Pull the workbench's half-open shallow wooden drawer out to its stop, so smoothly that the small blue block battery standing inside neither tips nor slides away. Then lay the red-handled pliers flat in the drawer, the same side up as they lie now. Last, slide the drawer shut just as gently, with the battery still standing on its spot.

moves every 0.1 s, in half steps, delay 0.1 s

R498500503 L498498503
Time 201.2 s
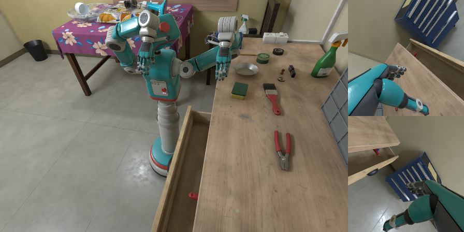C544 R472593412500600500475500403064t510492581i514569582m503570583r492570580l481569568e433579453 L537598407500600500524500597063t510508581i514431582m503430583r492430580l481431568e557600458

R498494503 L498492503
R499478504e503492485 L499478504e500480500
R498462506e502478480 L499462504e502464501
R499456504e502470484 L499456504e502456501
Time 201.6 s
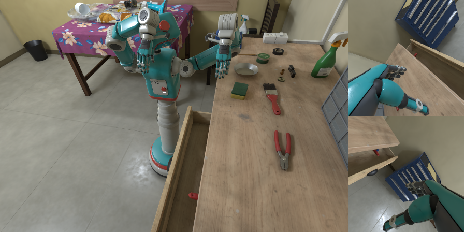C544 R472588412500600500476500403064t510492581i514569582m503570583r492570580l481569568e433577452 L537593407500600500524500597063t510508581i514431582m503430583r492430580l481431568e557595459

R498462503e504472488 L498462503e503460500
R497476500e502484490 L497474500e501472498
Re502498490
hold
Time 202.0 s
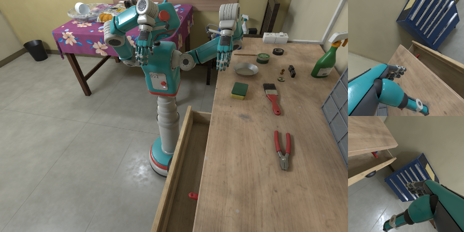C544 R472583412500600500475500403064t510492581i514569582m503570583r492570580l481569568e433573450 L537588407500600500524500597063t510508581i514431582m503430583r492430580l481431568e557589459

hold
hold
Lt507503499
Lt519510494
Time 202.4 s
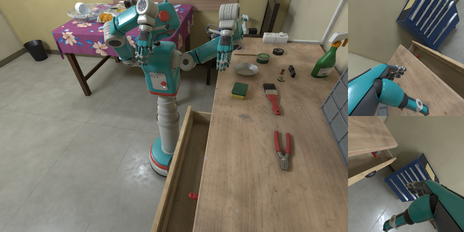C544 R472583412500600500476500403064t510492581i514569582m503570583r492570580l481569568e434573449 L537588407500600500524500597063t510508581i514431582m503430583r492430580l481431568e557589459

Lt522511492
Lt520508492
Lt518503492
Lt519499491
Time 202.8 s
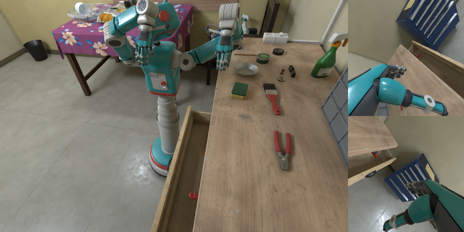C544 R472583412500600500476500403064t510492581i514569582m503570583r492570580l481569568e434573450 L537588407500600500524500597063t537516574i514431582m503430583r492430580l481431568e557589459

Lt519499488
Lt519498486
Lt517497485
Lt514496485
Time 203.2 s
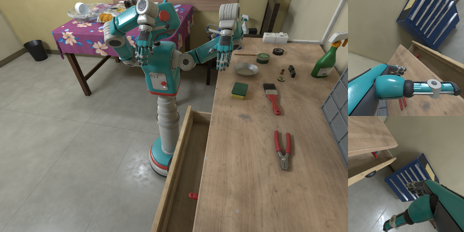C544 R472583412500600500476500403064t510492581i514569582m503570583r492570580l481569568e434573450 L537588407500600500524500597063t559512561i514431582m503430583r492430580l481431568e557589459

Lt513496481
Lt511495479
Lt509493480
Lt507492483
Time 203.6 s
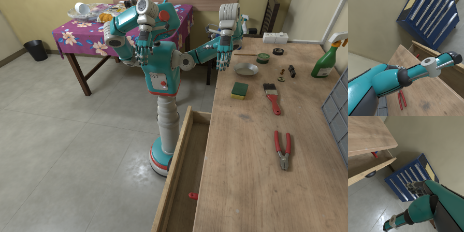C544 R472583412500600500476500403064t510492581i514569582m503570583r492570580l481569568e434573450 L537588407500600500524500597063t575505539i514431582m503430583r492430580l481431568e557589459

Lt504493486
L497498505
hold
hold
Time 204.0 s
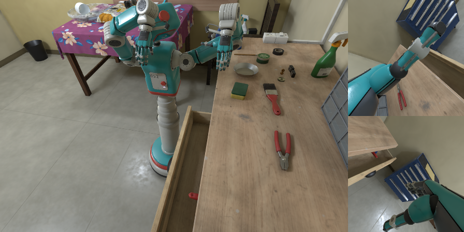C544 R472583412500600500476500403064t510492581i514569582m503570583r492570580l481569568e434573450 L537588407500600500524500597057t581497523i514431582m503430583r492430580l481431567e557589459

hold
L500500503
L506502502499496502500
L517504497497490505500
L531506490495482511500e506512502
L546512483494476515500e509516504
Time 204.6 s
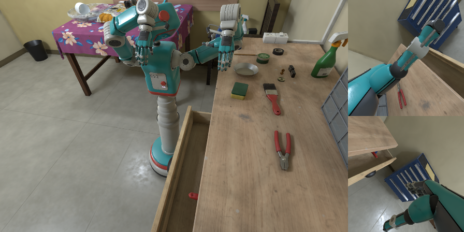C544 R472583412500600500476500403064t510492581i514569582m503570583r492570580l481569568e434573450 L539588407498600499521501598057t581497522i514431582m503430583r492430580l481431568e558590459

L557520481494470515500e512524504
L565528477495464518500e513530499
L573538473493460520500e513536495
L578548469496458519500e513540492
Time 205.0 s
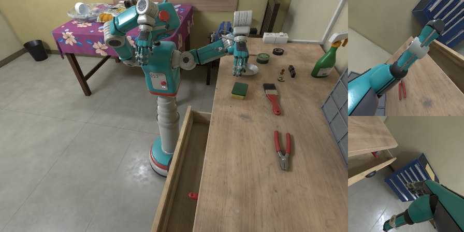C544 R472583412500600500476500403064t510492581i514569582m503570583r492570580l481569568e434573449 L551593402486599493498506600057t581497522i514431582m503430583r492430580l481431567e560595460

L577560466496458519500e511540491
L573570463498460516500e508542481
L565574460502462511500e504542473
L556576456503462507500e501540467
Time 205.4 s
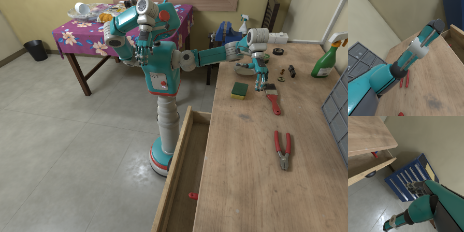C544 R472583412500600500476500403064t510492581i514569582m503570583r492570580l481569568e433573450 L567605393475596485467506594057t581497522i514431582m503430583r492430580l481431567e563604458

L544576455502466501500e501536464
L535568454503470495500
L528556454504474488500
L521546456503478482500
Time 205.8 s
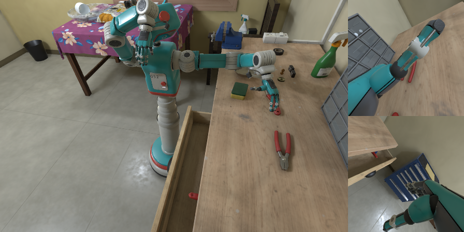C544 R472583412500600500476500403064t510492581i514569582m503570583r492570580l481569568e434573450 L578623381479596482443503582057t581497522i514431582m503430583r492430580l481431567e562612449

L517532458502482480500e485514455
Re502496497 L515516462500486476500e485496462
L513502468497488473500e484490467
Re506502499 L517488473496488470500e485488470
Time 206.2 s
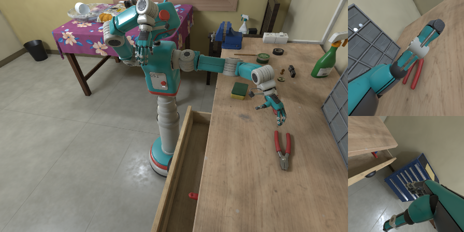C544 R472583412500600500475500403064t510492581i514569582m503570583r492570580l481569568e433573450 L583629372495598481434511575057t581497522i514431582m503430583r492430580l481431567e559613442

L513482478497492473500e482486473
L512480484497494476500e486488478
L510482490497494480500e487490484
L506484495496496485500e490492486
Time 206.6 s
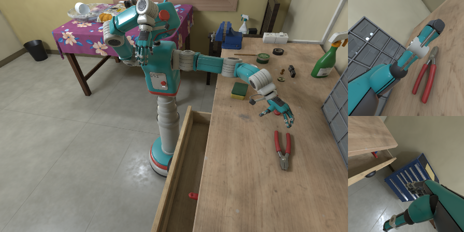C544 R472583412500600500475500403064t510492581i514569582m503570583r492570580l481569568e433572450 L586626367514597479433525570057t581497522i514431582m503430583r492430580l481431567e557611438

L501488498499498492500e491492491
Le495496494
hold
hold
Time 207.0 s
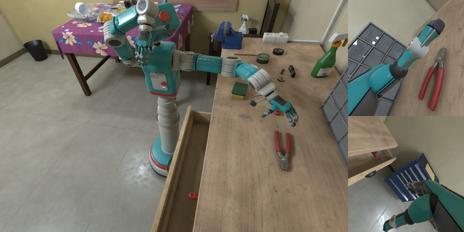C544 R472583412500600500476500403064t510492581i514569582m503570583r492570580l481569568e433573450 L588624365521595478434530569057t581497522i514431582m503430583r492430580l481431567e556610437

L498498503498500499500
Rt500503501i500497501m500496500r500497500l500498501
R502506501497496500500t500511501i500490501m500495500r500494500l500495503 L503510500498500496500
R506516499496490499500t500518503i500491503m500495501r500494500l500496502 L509524491495500494500
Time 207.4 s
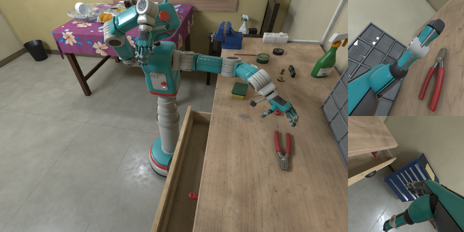C544 R472583412500600500476500403064t510494582i514568583m503568583r492568580l481567568e433573450 L588624365522595477434531568057t581497522i514431582m503430583r492430580l481431567e556610437

R511530495493482500500t500504500i500497500m500495500r500495500l500496502e486508492 L518546478488500489500
R517542493489474502500t500500499i500499499m500495500r500495500l500496502e482510490 L525564468484500484500
R522550493489470502500t500495499i500501499r500495500l500496502 L524572473486500485500
R523552492489466502500t500500499i500499499m500496500r500496500 L515570482490500490500
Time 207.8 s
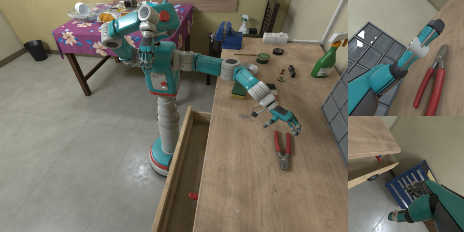C544 R474589410499600495488495401049t510503583i514561584m503562583r492562580l481562571e430574449 L592634360529591471437541566057t581497522i514431582m503430583r492430580l481431567e555613434

R523552492487466501500t500506500i500498500m500498500 L505560493493500495500
R523554492486466502500t502527496i500486500m500493499 L499544502497500498500
R522554493486466502500t500502500i500498500m500499500 L498524506
R523554492487466501500t500494500 L495508507
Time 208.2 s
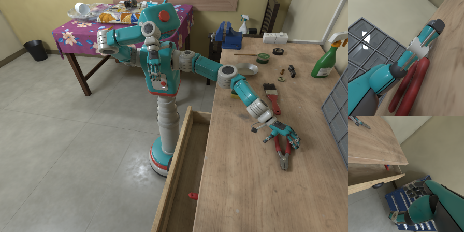C544 R480601408500599486513486402038t510510582i514557583m503558583r492558580l482559572e426579444 L595647357533588466439547563057t581497522i514431582m503430583r492430580l481431567e552618430

R521554491487468501500 L484498508502498501500
R521552491486468502500 L471494514504494505500
R521552491488466504500 L456492518507492507500
R521554491489466502500 L443492519510490510500i500502501
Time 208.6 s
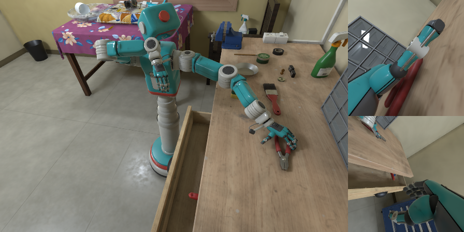C544 R485612405503597476537477410043t510505583i514558583m503558583r492558580l482559572e424586439 L592648358532589468437546563057t581497522i514429581m503430583r492430580l481431567e553618432

R521554491487466501500 L437492519509488511500i501505502
R521554491487466501500 L436492521509488511500i501507502
R524554490486466502500 L437492519511488512500i502508502
R522554489486468502500 L440492519511488512500i501507502
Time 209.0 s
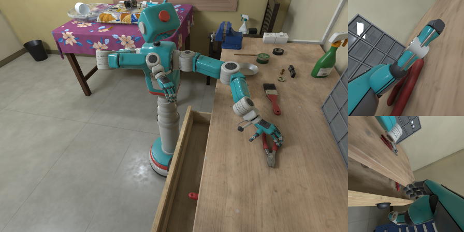C544 R490624402508595469559470425044t510504582i514558583m503558583r492558580l482559572e423595435 L580647361528593477429536560057t581497522i514431582m503430583r492430580l481431567e555616435

R521554491487468501500 L452480515508492510500i501503501
R521554491487466501500 L470462511505496506500i500504501
R521552491486466502500 L488456506503498502500i499502501
R521552491488468504500 L498460503i499497499
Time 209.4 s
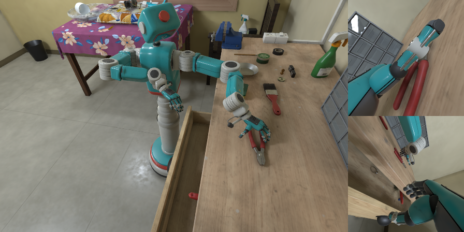C544 R496636399516591463576465446044t510504582i514558583m503558583r492558580l482559572e424604432 L570643364522596484422527557054t581497522i515436584m503430583r492430580l481431567e555614435

R521552491489468502500 L500474503i499494498
R521550491489470502500 L500490503
R516538494490476500500 Li500497499
R510526497493482500500
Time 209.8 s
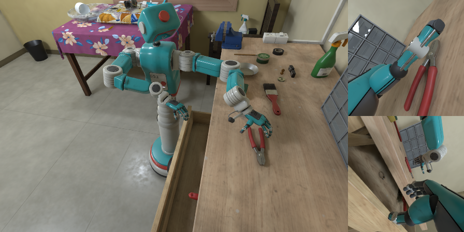C544 R501648396523588459587463469044t510504582i514558583m503558583r492558580l482559572e427611430 L570637364522596485422527557056t581497522i514432582m503430583r492430580l481431567e555613434

R504514501 Li500499500
hold
hold
R498498503
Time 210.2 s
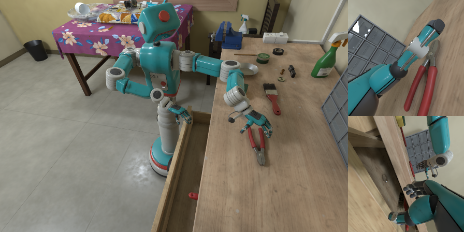C544 R503652395526587459590462477044t510504582i514558583m503558583r492558580l482559572e428614430 L570637364522596485422527557057t581497522i514430582m503430583r492430580l481431567e555613434

hold
hold
R497498505
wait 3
R499512504 L499498502498494503500t495507517
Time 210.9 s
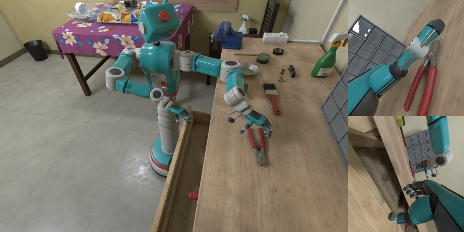C544 R502651395526587459590462477044t510504582i514558583m503558583r492558580l482559572e428613430 L570637364522596485422527557057t581497522i514430582m503430583r492430580l481431567e555613434

R499524504499498502500 L497496500497488508500t483512536
R499532504 L498494499495482511500t464513547
R499536504e507516500 L500494497492476514500t446507542e482488477
R499538504e506540502 L500494497494474515500t448500526
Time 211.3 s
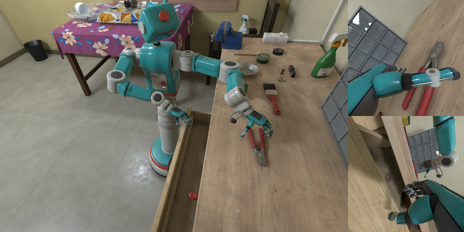C544 R503657395526587459590463478044t510504582i514558583m503558583r492558580l482559572e429617430 L570637363517597484415523548063t557510564i514430582m503430583r492430580l481431567e553613433

R499538504e505548503 L500494497494474515500
R499536502e507536505 L500496497494474515500
R499528502e508522503 L500496497492474514500t492498501l501501501
R499516504e506512502 L500494497492474514500
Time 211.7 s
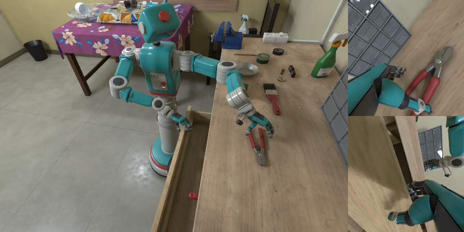C544 R503666395526587459590463478044t510504582i514558583m503558583r492558580l482559572e429626431 L570636361508598482404513527063t513509581i514430582m503430583r492430580l481431567e549610427

L498498499492476514500l500500501
L499512502495482511500l500499500
R498498503 L499528502497490508500
L498536503
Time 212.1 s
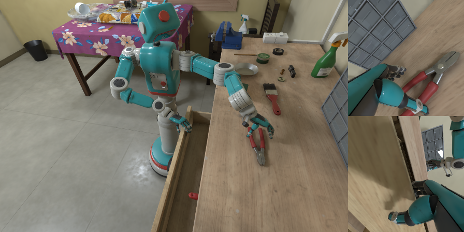C544 R503667395526587459590463478044t510504582i514558583m503558583r492558580l482559572e430627431 L570638360503598479401506513063t510508581i514430582m503430583r492430580l482432568e546610425

L497534505500498500500
L498520506
hold
hold
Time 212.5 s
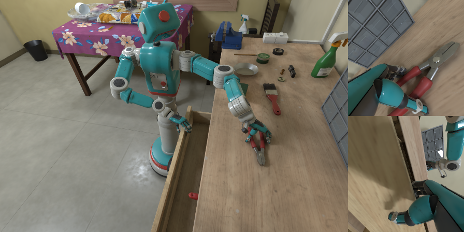C544 R503667395526587459590463478044t510504582i514558583m503558583r492558580l482559572e429627431 L571644360502598479401505512063t510508581i514430582m503430583r492430580l481431568e546613424

hold
hold
hold
L495496507
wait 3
Rt500510500i500488500m500488500r500488500l500488500 Lt500486501i500512501m500512500r500512500l500509504
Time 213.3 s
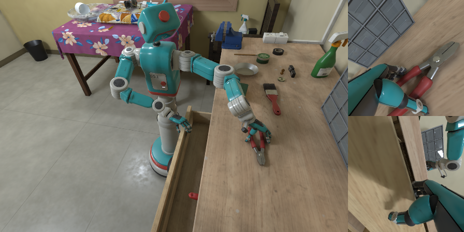C544 R503667395526587459590463478044t510504582i514558583m503558583r492558580l482559572e429627431 L570644360502598479401505512063t510508581i514430582m503430583r492430580l481431568e546613425

hold
Rt500509500i500489500m500488500r500488500l500490499 Lt500488500i500512500m500512500r500511500
Ri500494500 Lt500501500m500504500r500500499l500507502
Rt500505499i500497499m500500499r500495500l500496500 Lt500492501i500500501m500501500r500501500l500503501
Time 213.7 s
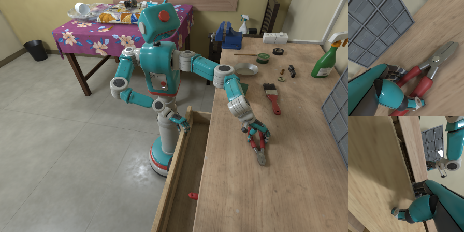C544 R503666395526587459590463478025t510512583i514547583m503545583r492545580l482547572e429627431 L570644360502598479401505512049t511500582i514442583m503441583r492440580l481441572e546613425

Rt501514497i500493498m500499499 Lt500482500i500503501m500501500r500501500l500501500
Rt502522493i500489496m500497498l501499500 Lt500474497i500507500m500503499r500504500l501501500
Rl501498500 Lt500477498i500509500
R494500505t502523492i499488497m500495499r500496499l500498500 L498490506i500511499m500506499l501503501
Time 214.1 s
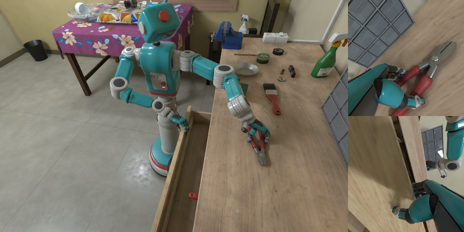C544 R503666395526587459590463478020t510514582i514545582m503543582r492543581l482547572e429627431 L570644360502598479401505512047t511497583i514441583m502440583r491439580l481440571e546613425

R483500507t502521493 L498476506t498480498m501507500l500504501
R465498512t502521493i499485496m500495499r500494498 L489458505498504499500
R445498515i500482494m500493497l500497500 L473446500498508499500i500510500m501506500l500503501
R427498520m501492497r501492497 L450452499500516500500t498478497i500509500r501504500
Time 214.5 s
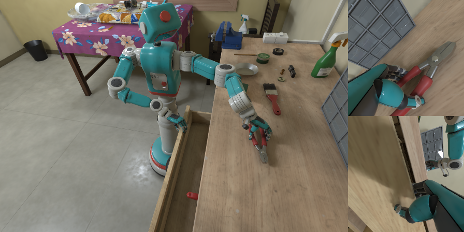C544 R499666396526587459590463479018t509518582i513547583m502544583r491545581l481550572e426627431 L570638360502598479401505514046t511497583i514442583m503441583r491440580l481441572e546611425

R416500522t502517495i500485496 L429474494500524500500
R412500524t502515495m500493498r501493498 L419492490500528500500
R412500524t502514496i499487496m500494498r501494498 L416498487500530500500t497479498l501502500
R412500524t502512497i499488497m500495499r500496499 L418498488500530500500
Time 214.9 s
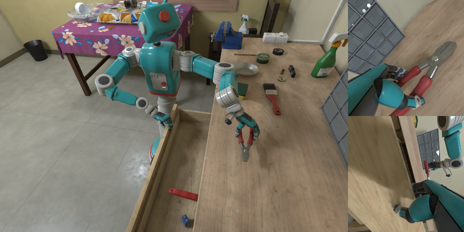C544 R482666400526587459590463478018t510517582i514546584m503543583r492545581l482549572e411626436 L555634357498598479405505531046t511497583i514442583m503440583r492440580l481441572e545609424

R411500523t502510498i499490498m500496499l500499500 L419498490500530500500
R413500522t501508499i500491498m500497499 L431498490497526500500e479492485
R422500521t501506499i500492498l500500499 L449496493497518500500e484496488
R434500517t501504499i500493498m500497499 L470496498500510500500e485502490
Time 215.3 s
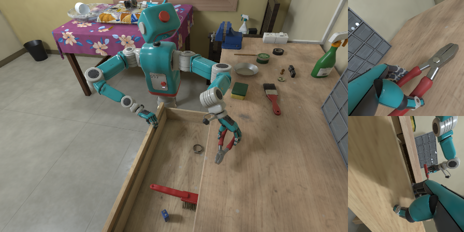C544 R462666405526587459590462478019t510516582i514546584m503543583r491545581l482550572e395620448 L538634354494598479414506551047t510498583i514442583m503441583r492440580l482440571e542609422

R448502515t501504499m500498499r501496499 L486498502e489502492
R460502511t501503499i500494498l500499500 L496498502500502500500t500478498m500505499l500503501e492500494
R470500508t501506499i500492498m500497499l500497501 Le494496498
R475500507t501511497i500488497m500494498r500494498
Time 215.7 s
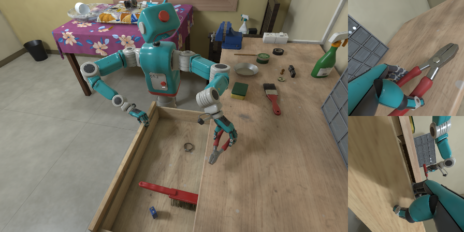C544 R454666407526587459590462478019t510516582i514546583m502544583r492545581l482550572e391617453 L536634353494598480415505553047t510498583i514442583m502440583r492440580l482441571e541609421

R478500507t502518495i499484495m500492497r500493497l500496500
R483500507t502520493i499482494m501491496r500492497l500497500
Rt502518494i499483494m501492496r501493498
R489500505t502515495i499485495m501493496r501495498
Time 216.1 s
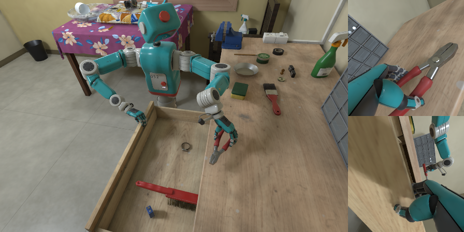C544 R452666408526587459590463478017t510518582i514547584m503543583r491545581l482550572e390616455 L537634353493598480415505553047t510498583i514442583m502440583r492440580l482441572e541608421

Rt502512497i499487496m500493497l500497500 L495496507
Rt502509497m500494497r500495498l500498500
Rt502508498i500487497
Rt501504499i500493499m500496499r500497499l500499500 L490498508500502500500
Rt499500500i500499500m500499500r500499500l500499500 L474500509500508500500
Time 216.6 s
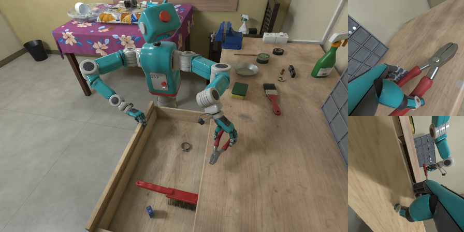C544 R452666408526587459590463479018t510519582i514548584m503545583r492547581l481552572e390616455 L536634354494598479415505553047t510498583i514442583m502440583r492440580l482441572e541608421

R492498504t500498500i500502500m500501500r500502500l500501500 L453502511500516500500
R493496503t500495500i500504499m500503499r501503500l500503500 L429506514500524500500
R493488503t500489500i500509499m500508499r501508499l499508499 L414508515500530500500
R492476504497500500500t500479501i499520498m500519499r501518498l498515495 L405510516499534502500
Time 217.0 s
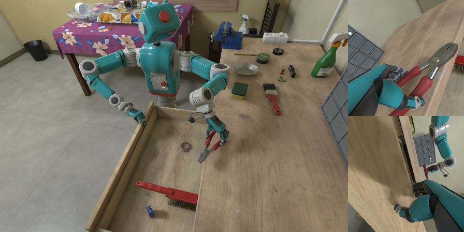C544 R451666408526587459590463478025t510516582i514552583m503550583r492552582l482556572e390615455 L524635356491598481423506564047t510498583i514442583m502440583r492440580l482441572e540609420

R488456504498500499500t500478500i500518498m500525497r500520497l500513495 L402512517499536502500
R482436505500502497500i500511498m500517498r500514498l501507497 L405512516500536500500
R463442501497510493500i500502499m500505499r499505500 L405512516500534500500
R437470495496520485500i500499500m500498501r499500501 L402514517500534500500e459502478
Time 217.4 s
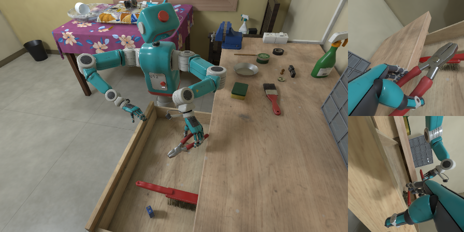C544 R448657408527587458590462478064t510495582i514570582m503572582r492571579l481569567e389607457 L506638358487598483440506580047t510498583i514442583m502440583r492440580l482441572e537610418

R422494489495524479500m500497501r500498501 L405526516502532501500e458506480
R417510486493526478500 L416544515502530501500e458514483
R417518486493528478500r500499500 L436560511499524502500
R418524488495528479500 L457576509499516502500
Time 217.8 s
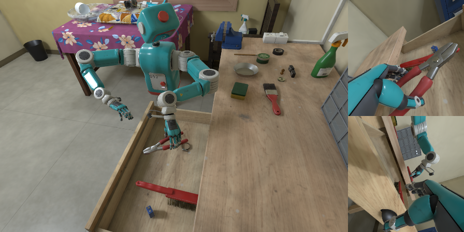C544 R433654406530581450579449466064t510492581i514567583m503570582r492570580l482569567e384610468 L486645361483598488461505592047t510498583i514442583m502440583r492440580l482441572e529612414

R418530488496528478500 L475586507500510500500
R416532487494528477500 L489588505
R414538486493528478500e502540501 L499588504
R414544486493528478500 L503586502e483542500
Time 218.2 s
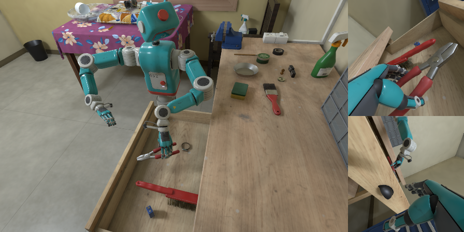C544 R412661402532572439558434452064t510492581i514567583m503570582r492570580l482569567e383620474 L479665362482598489469505595046t510498583i514442583m502440583r492440580l482441572e524624413

R418546488495528479500 L503574502e480534501
R421546491495526479500 L503556502e482528502
R433540492495522482500 L502540504e484522501
R451528493496516488500 L502528504
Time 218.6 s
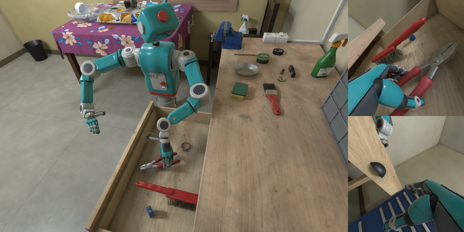C544 R394672399530565430536424446064t510492581i514567583m503570582r492570580l482569567e385628469 L479681362482598489469505595046t510498583i514442583m502440583r492440580l482441572e521630414

R472516498497510493500 L503516502
Lt500478498m501505500r500504500l499502501
hold
R503498500
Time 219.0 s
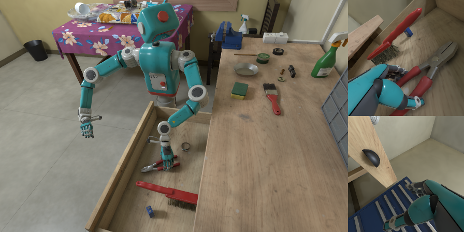C544 R389675399529562427529422445064t510492581i514567583m503570582r492570580l482569567e387631467 L479684362482598489469505595047t510498583i514442583m503440583r492440580l481441572e520631414

hold
hold
Lt500489500i500504500m500503500r500502500l500501500
Lt500499500i500500501m500500501r500500501l500499500
Lt500502500i500498500m500498500r500498500
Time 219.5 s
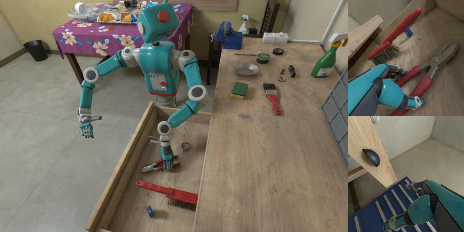C544 R389675398529562427529422445064t510492581i514567583m503570582r492570580l482569567e387631467 L479684362482598489469505595047t510498583i514442583m503440583r492439580l481440572e520631414

L500496503t500504500i500496500m500496500r500496500l500498499
Lt500507499i500491498m500490499r500491500l500493497
L503492502t500507499
L503480502i500494499l500494497
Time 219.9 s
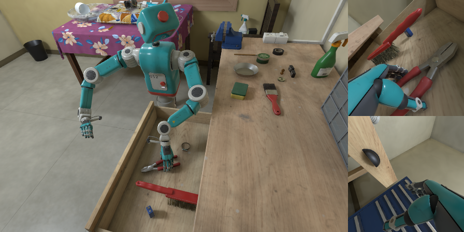C544 R388675398529562427530422445064t510492581i514567583m503570582r492570580l482569567e387631467 L479683362482598489469505595060t511504582i514435583m503433583r492432580l481437570e520631414

L500464503m500499500l500496498
L492444511501502498500
L481428523504504498500
L473418532508506496500
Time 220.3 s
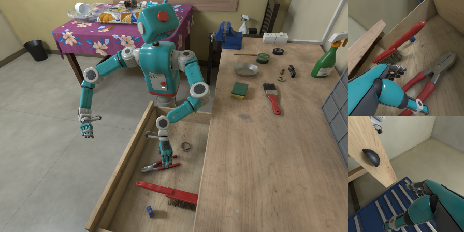C544 R389675398529562427530422445064t510492581i514567583m503570582r492570580l482569567e387631467 L476672365483598490470504595063t510508581i514431582m503430583r492430580l481431568e522625413

L464418538509508494500e484454491
L453426545510510492500
L445438554511510491500
L439454562514512490500
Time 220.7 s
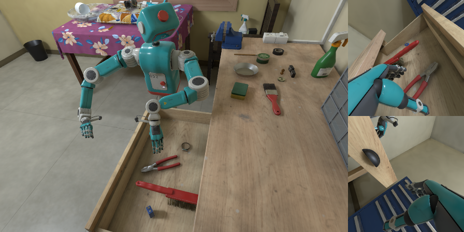C544 R388675398529562427530422445064t510492581i514567583m503570582r492570580l482569567e387631467 L468658373487599497476500597063t510508581i514431582m503430583r492430580l481431567e520618412

L434468566514514490500
L430482568516514492500
L427492569516512492500
L427498569515512489500e420490510
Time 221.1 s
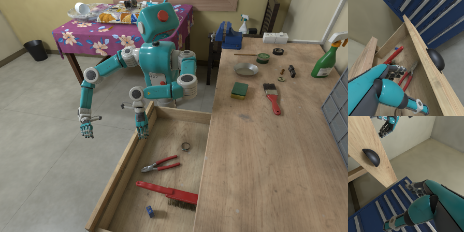C544 R388675398529562427530422445064t510492581i514567583m503570582r492570580l482569567e387631467 L453652387495599509485490598063t510508581i514431582m503430583r492430580l481431567e508614411

L429502570515514489500
L432506569514514490500
L437516566516512492500
L462542544512508494500
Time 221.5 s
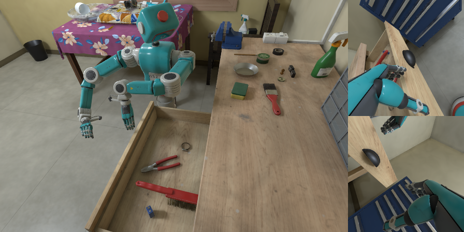C544 R388675398529562427529422445064t510492581i514567583m503570582r492570580l482569567e387631467 L436654404506597522494479598063t510508581i514431582m503430583r492430580l481431567e487614416

L489564522504506498500
L507562507
L512544501500500500500
L518522498
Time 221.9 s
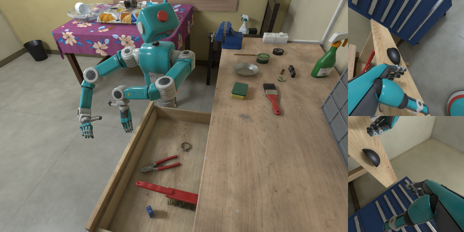C544 R389675398529562427530422445064t510492581i514567583m503570582r492570580l482569567e387631467 L435665406508597523496477597063t510508581i514431582m503430583r492430580l481431567e486620417

L525506496500498500500
L536500491500494500500
L545498485499488502500
L562498478499482502500
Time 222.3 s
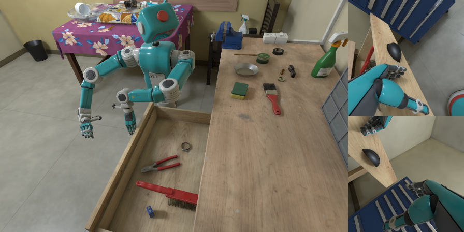C544 R388675398529562427529422445064t510492581i514567583m503570582r492570580l482569567e387631467 L441667404507597523492477597063t510508581i514431582m503430583r492430580l485433568e492622414

R506496502 L581500469497476500500
L593502462496472495500
L594504461495470489500l494496498
L587506463493472483500
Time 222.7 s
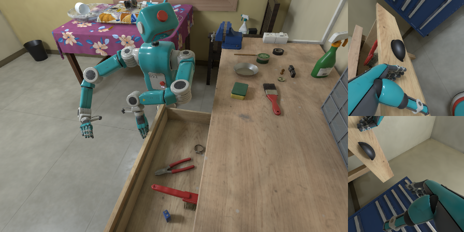C544 R389675398529562427530422445064t510492581i514567583m503570582r492570580l482569567e387631467 L459667397506597522474480594063t510508581i514431582m503430583r492430580l486436569e505622411

L579510468491474479500l493494497
L577516471487476476500l493494497
L577524471487478476500e517504500
L578526469487478476500l492493496e516504502
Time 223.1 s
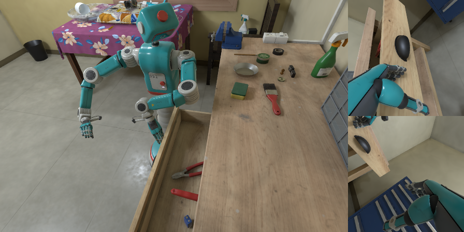C544 R388675398529562427529422445064t510492581i514567583m503570582r492570580l482569567e387631467 L472670390517597516457492590063t510508581i514431582m503430583r492430580l484435569e510622411

L581526469486478475500l492491495
L581526472484478477500l492491494
L583524473485478477500l493492494
L583522475482480477500
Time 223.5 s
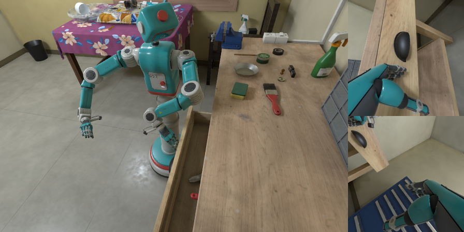C544 R388675398529562427530422445064t510492581i514567583m503570582r492570580l482569567e387631467 L491676383533594509442513581063t510508581i514431582m503430583r492430580l480430567e515625412

L583520480482480477500
L583516483482480477500
L586514482481482479500l497498499e515508503
L589508482484488481500l496499499
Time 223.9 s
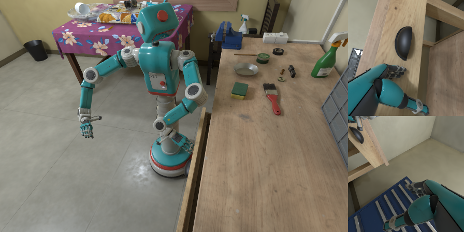C544 R388675398529562427529422445064t510492581i514567583m503570582r492570580l482569567e387631467 L508680378548588502436533569063t510508581i514431582m503430583r492431581l480427565e519628413

L589502482490494486500l496500500
L578500486496496492500l497501500
L563500491497498498500r498496499l497501500
L546498493l498503502
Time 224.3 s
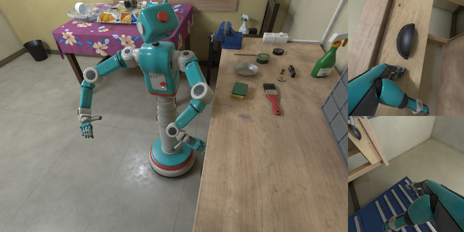C544 R388675398529562427530422445064t510492581i514567583m503570582r492570580l482569567e387631467 L522681374554584500437541566063t510508581i514431582m503430583r493432581l479428565e525627414

L533498494r497495499l498501501
L528498495l500501501
L522498496r497494498l502502501
L502498501l504502501
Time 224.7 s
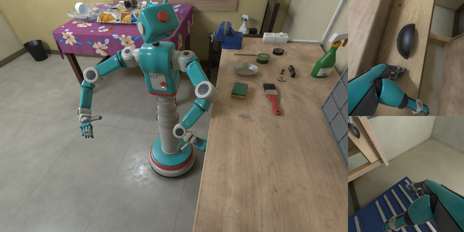C544 R388675398529562427530422445064t510492581i514567583m503570582r492570580l482569567e387631467 L529681373554584499437541566063t510508581i514431582m503430583r491429580l477430567e529627416

L477498508r501500500l503501501
L455498512r501502501l502500500
L440498516
L433498519e452506488
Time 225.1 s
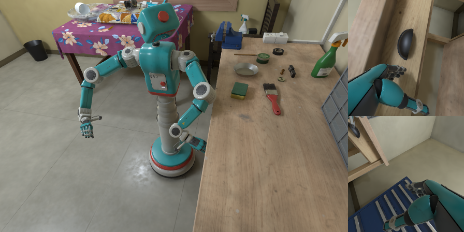C544 R389675398529562427530422445064t510492581i514567583m503570582r492570580l482569567e387631467 L522681374554584499437541566063t510508581i514431582m503430583r491429580l481432568e527628415

L435500520e448506490
L448498515
L465498512
L483500507
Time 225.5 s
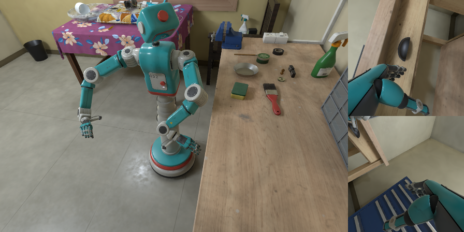C544 R388675398529562427530422445064t510492581i514567583m503570582r492570580l482569567e387631467 L510680378554584499437541566063t510508581i514431582m503430583r491429580l482434569e518629413

hold
hold
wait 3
L506498499
L508498499
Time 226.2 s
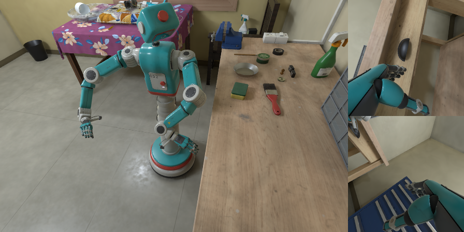C544 R388675398529562427530422445064t510492581i514567583m503570582r492570580l482569567e387631467 L508681378554584499437541566063t510508581i514431582m503430583r491429580l482434569e516629413

hold
L503500502
hold
hold
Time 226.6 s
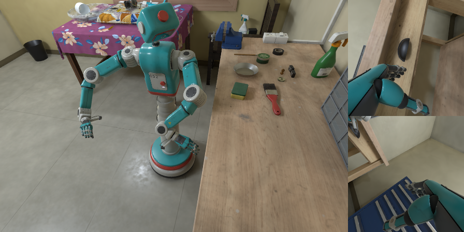C544 R388675398529562427530422445064t510492581i514567583m503570582r492570580l482569567e387631467 L509681377554584499437541566063t510508581i514431582m503430583r491429580l482434569e516629413

hold
hold
hold
hold
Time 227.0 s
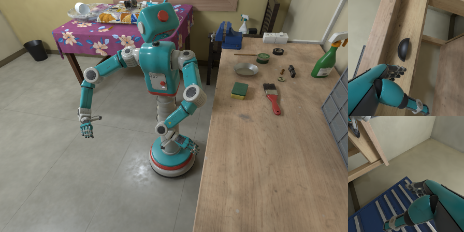C544 R388675398529562427530422445064t510492581i514567583m503570582r492570580l482569567e387631467 L509681378554584499437541566063t510508581i514431582m503430583r491429580l482434569e516629413

hold
hold
hold
hold
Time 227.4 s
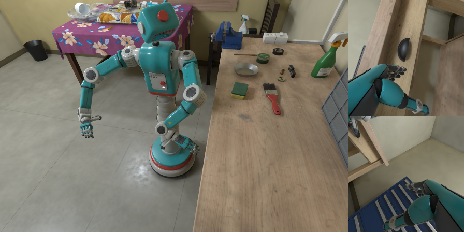C544 R388675398529562427530422445064t510492581i514567583m503570582r492570580l482569567e387631467 L509681378554584499437541566063t510508581i514431582m503430583r491429580l482434569e516629413

done
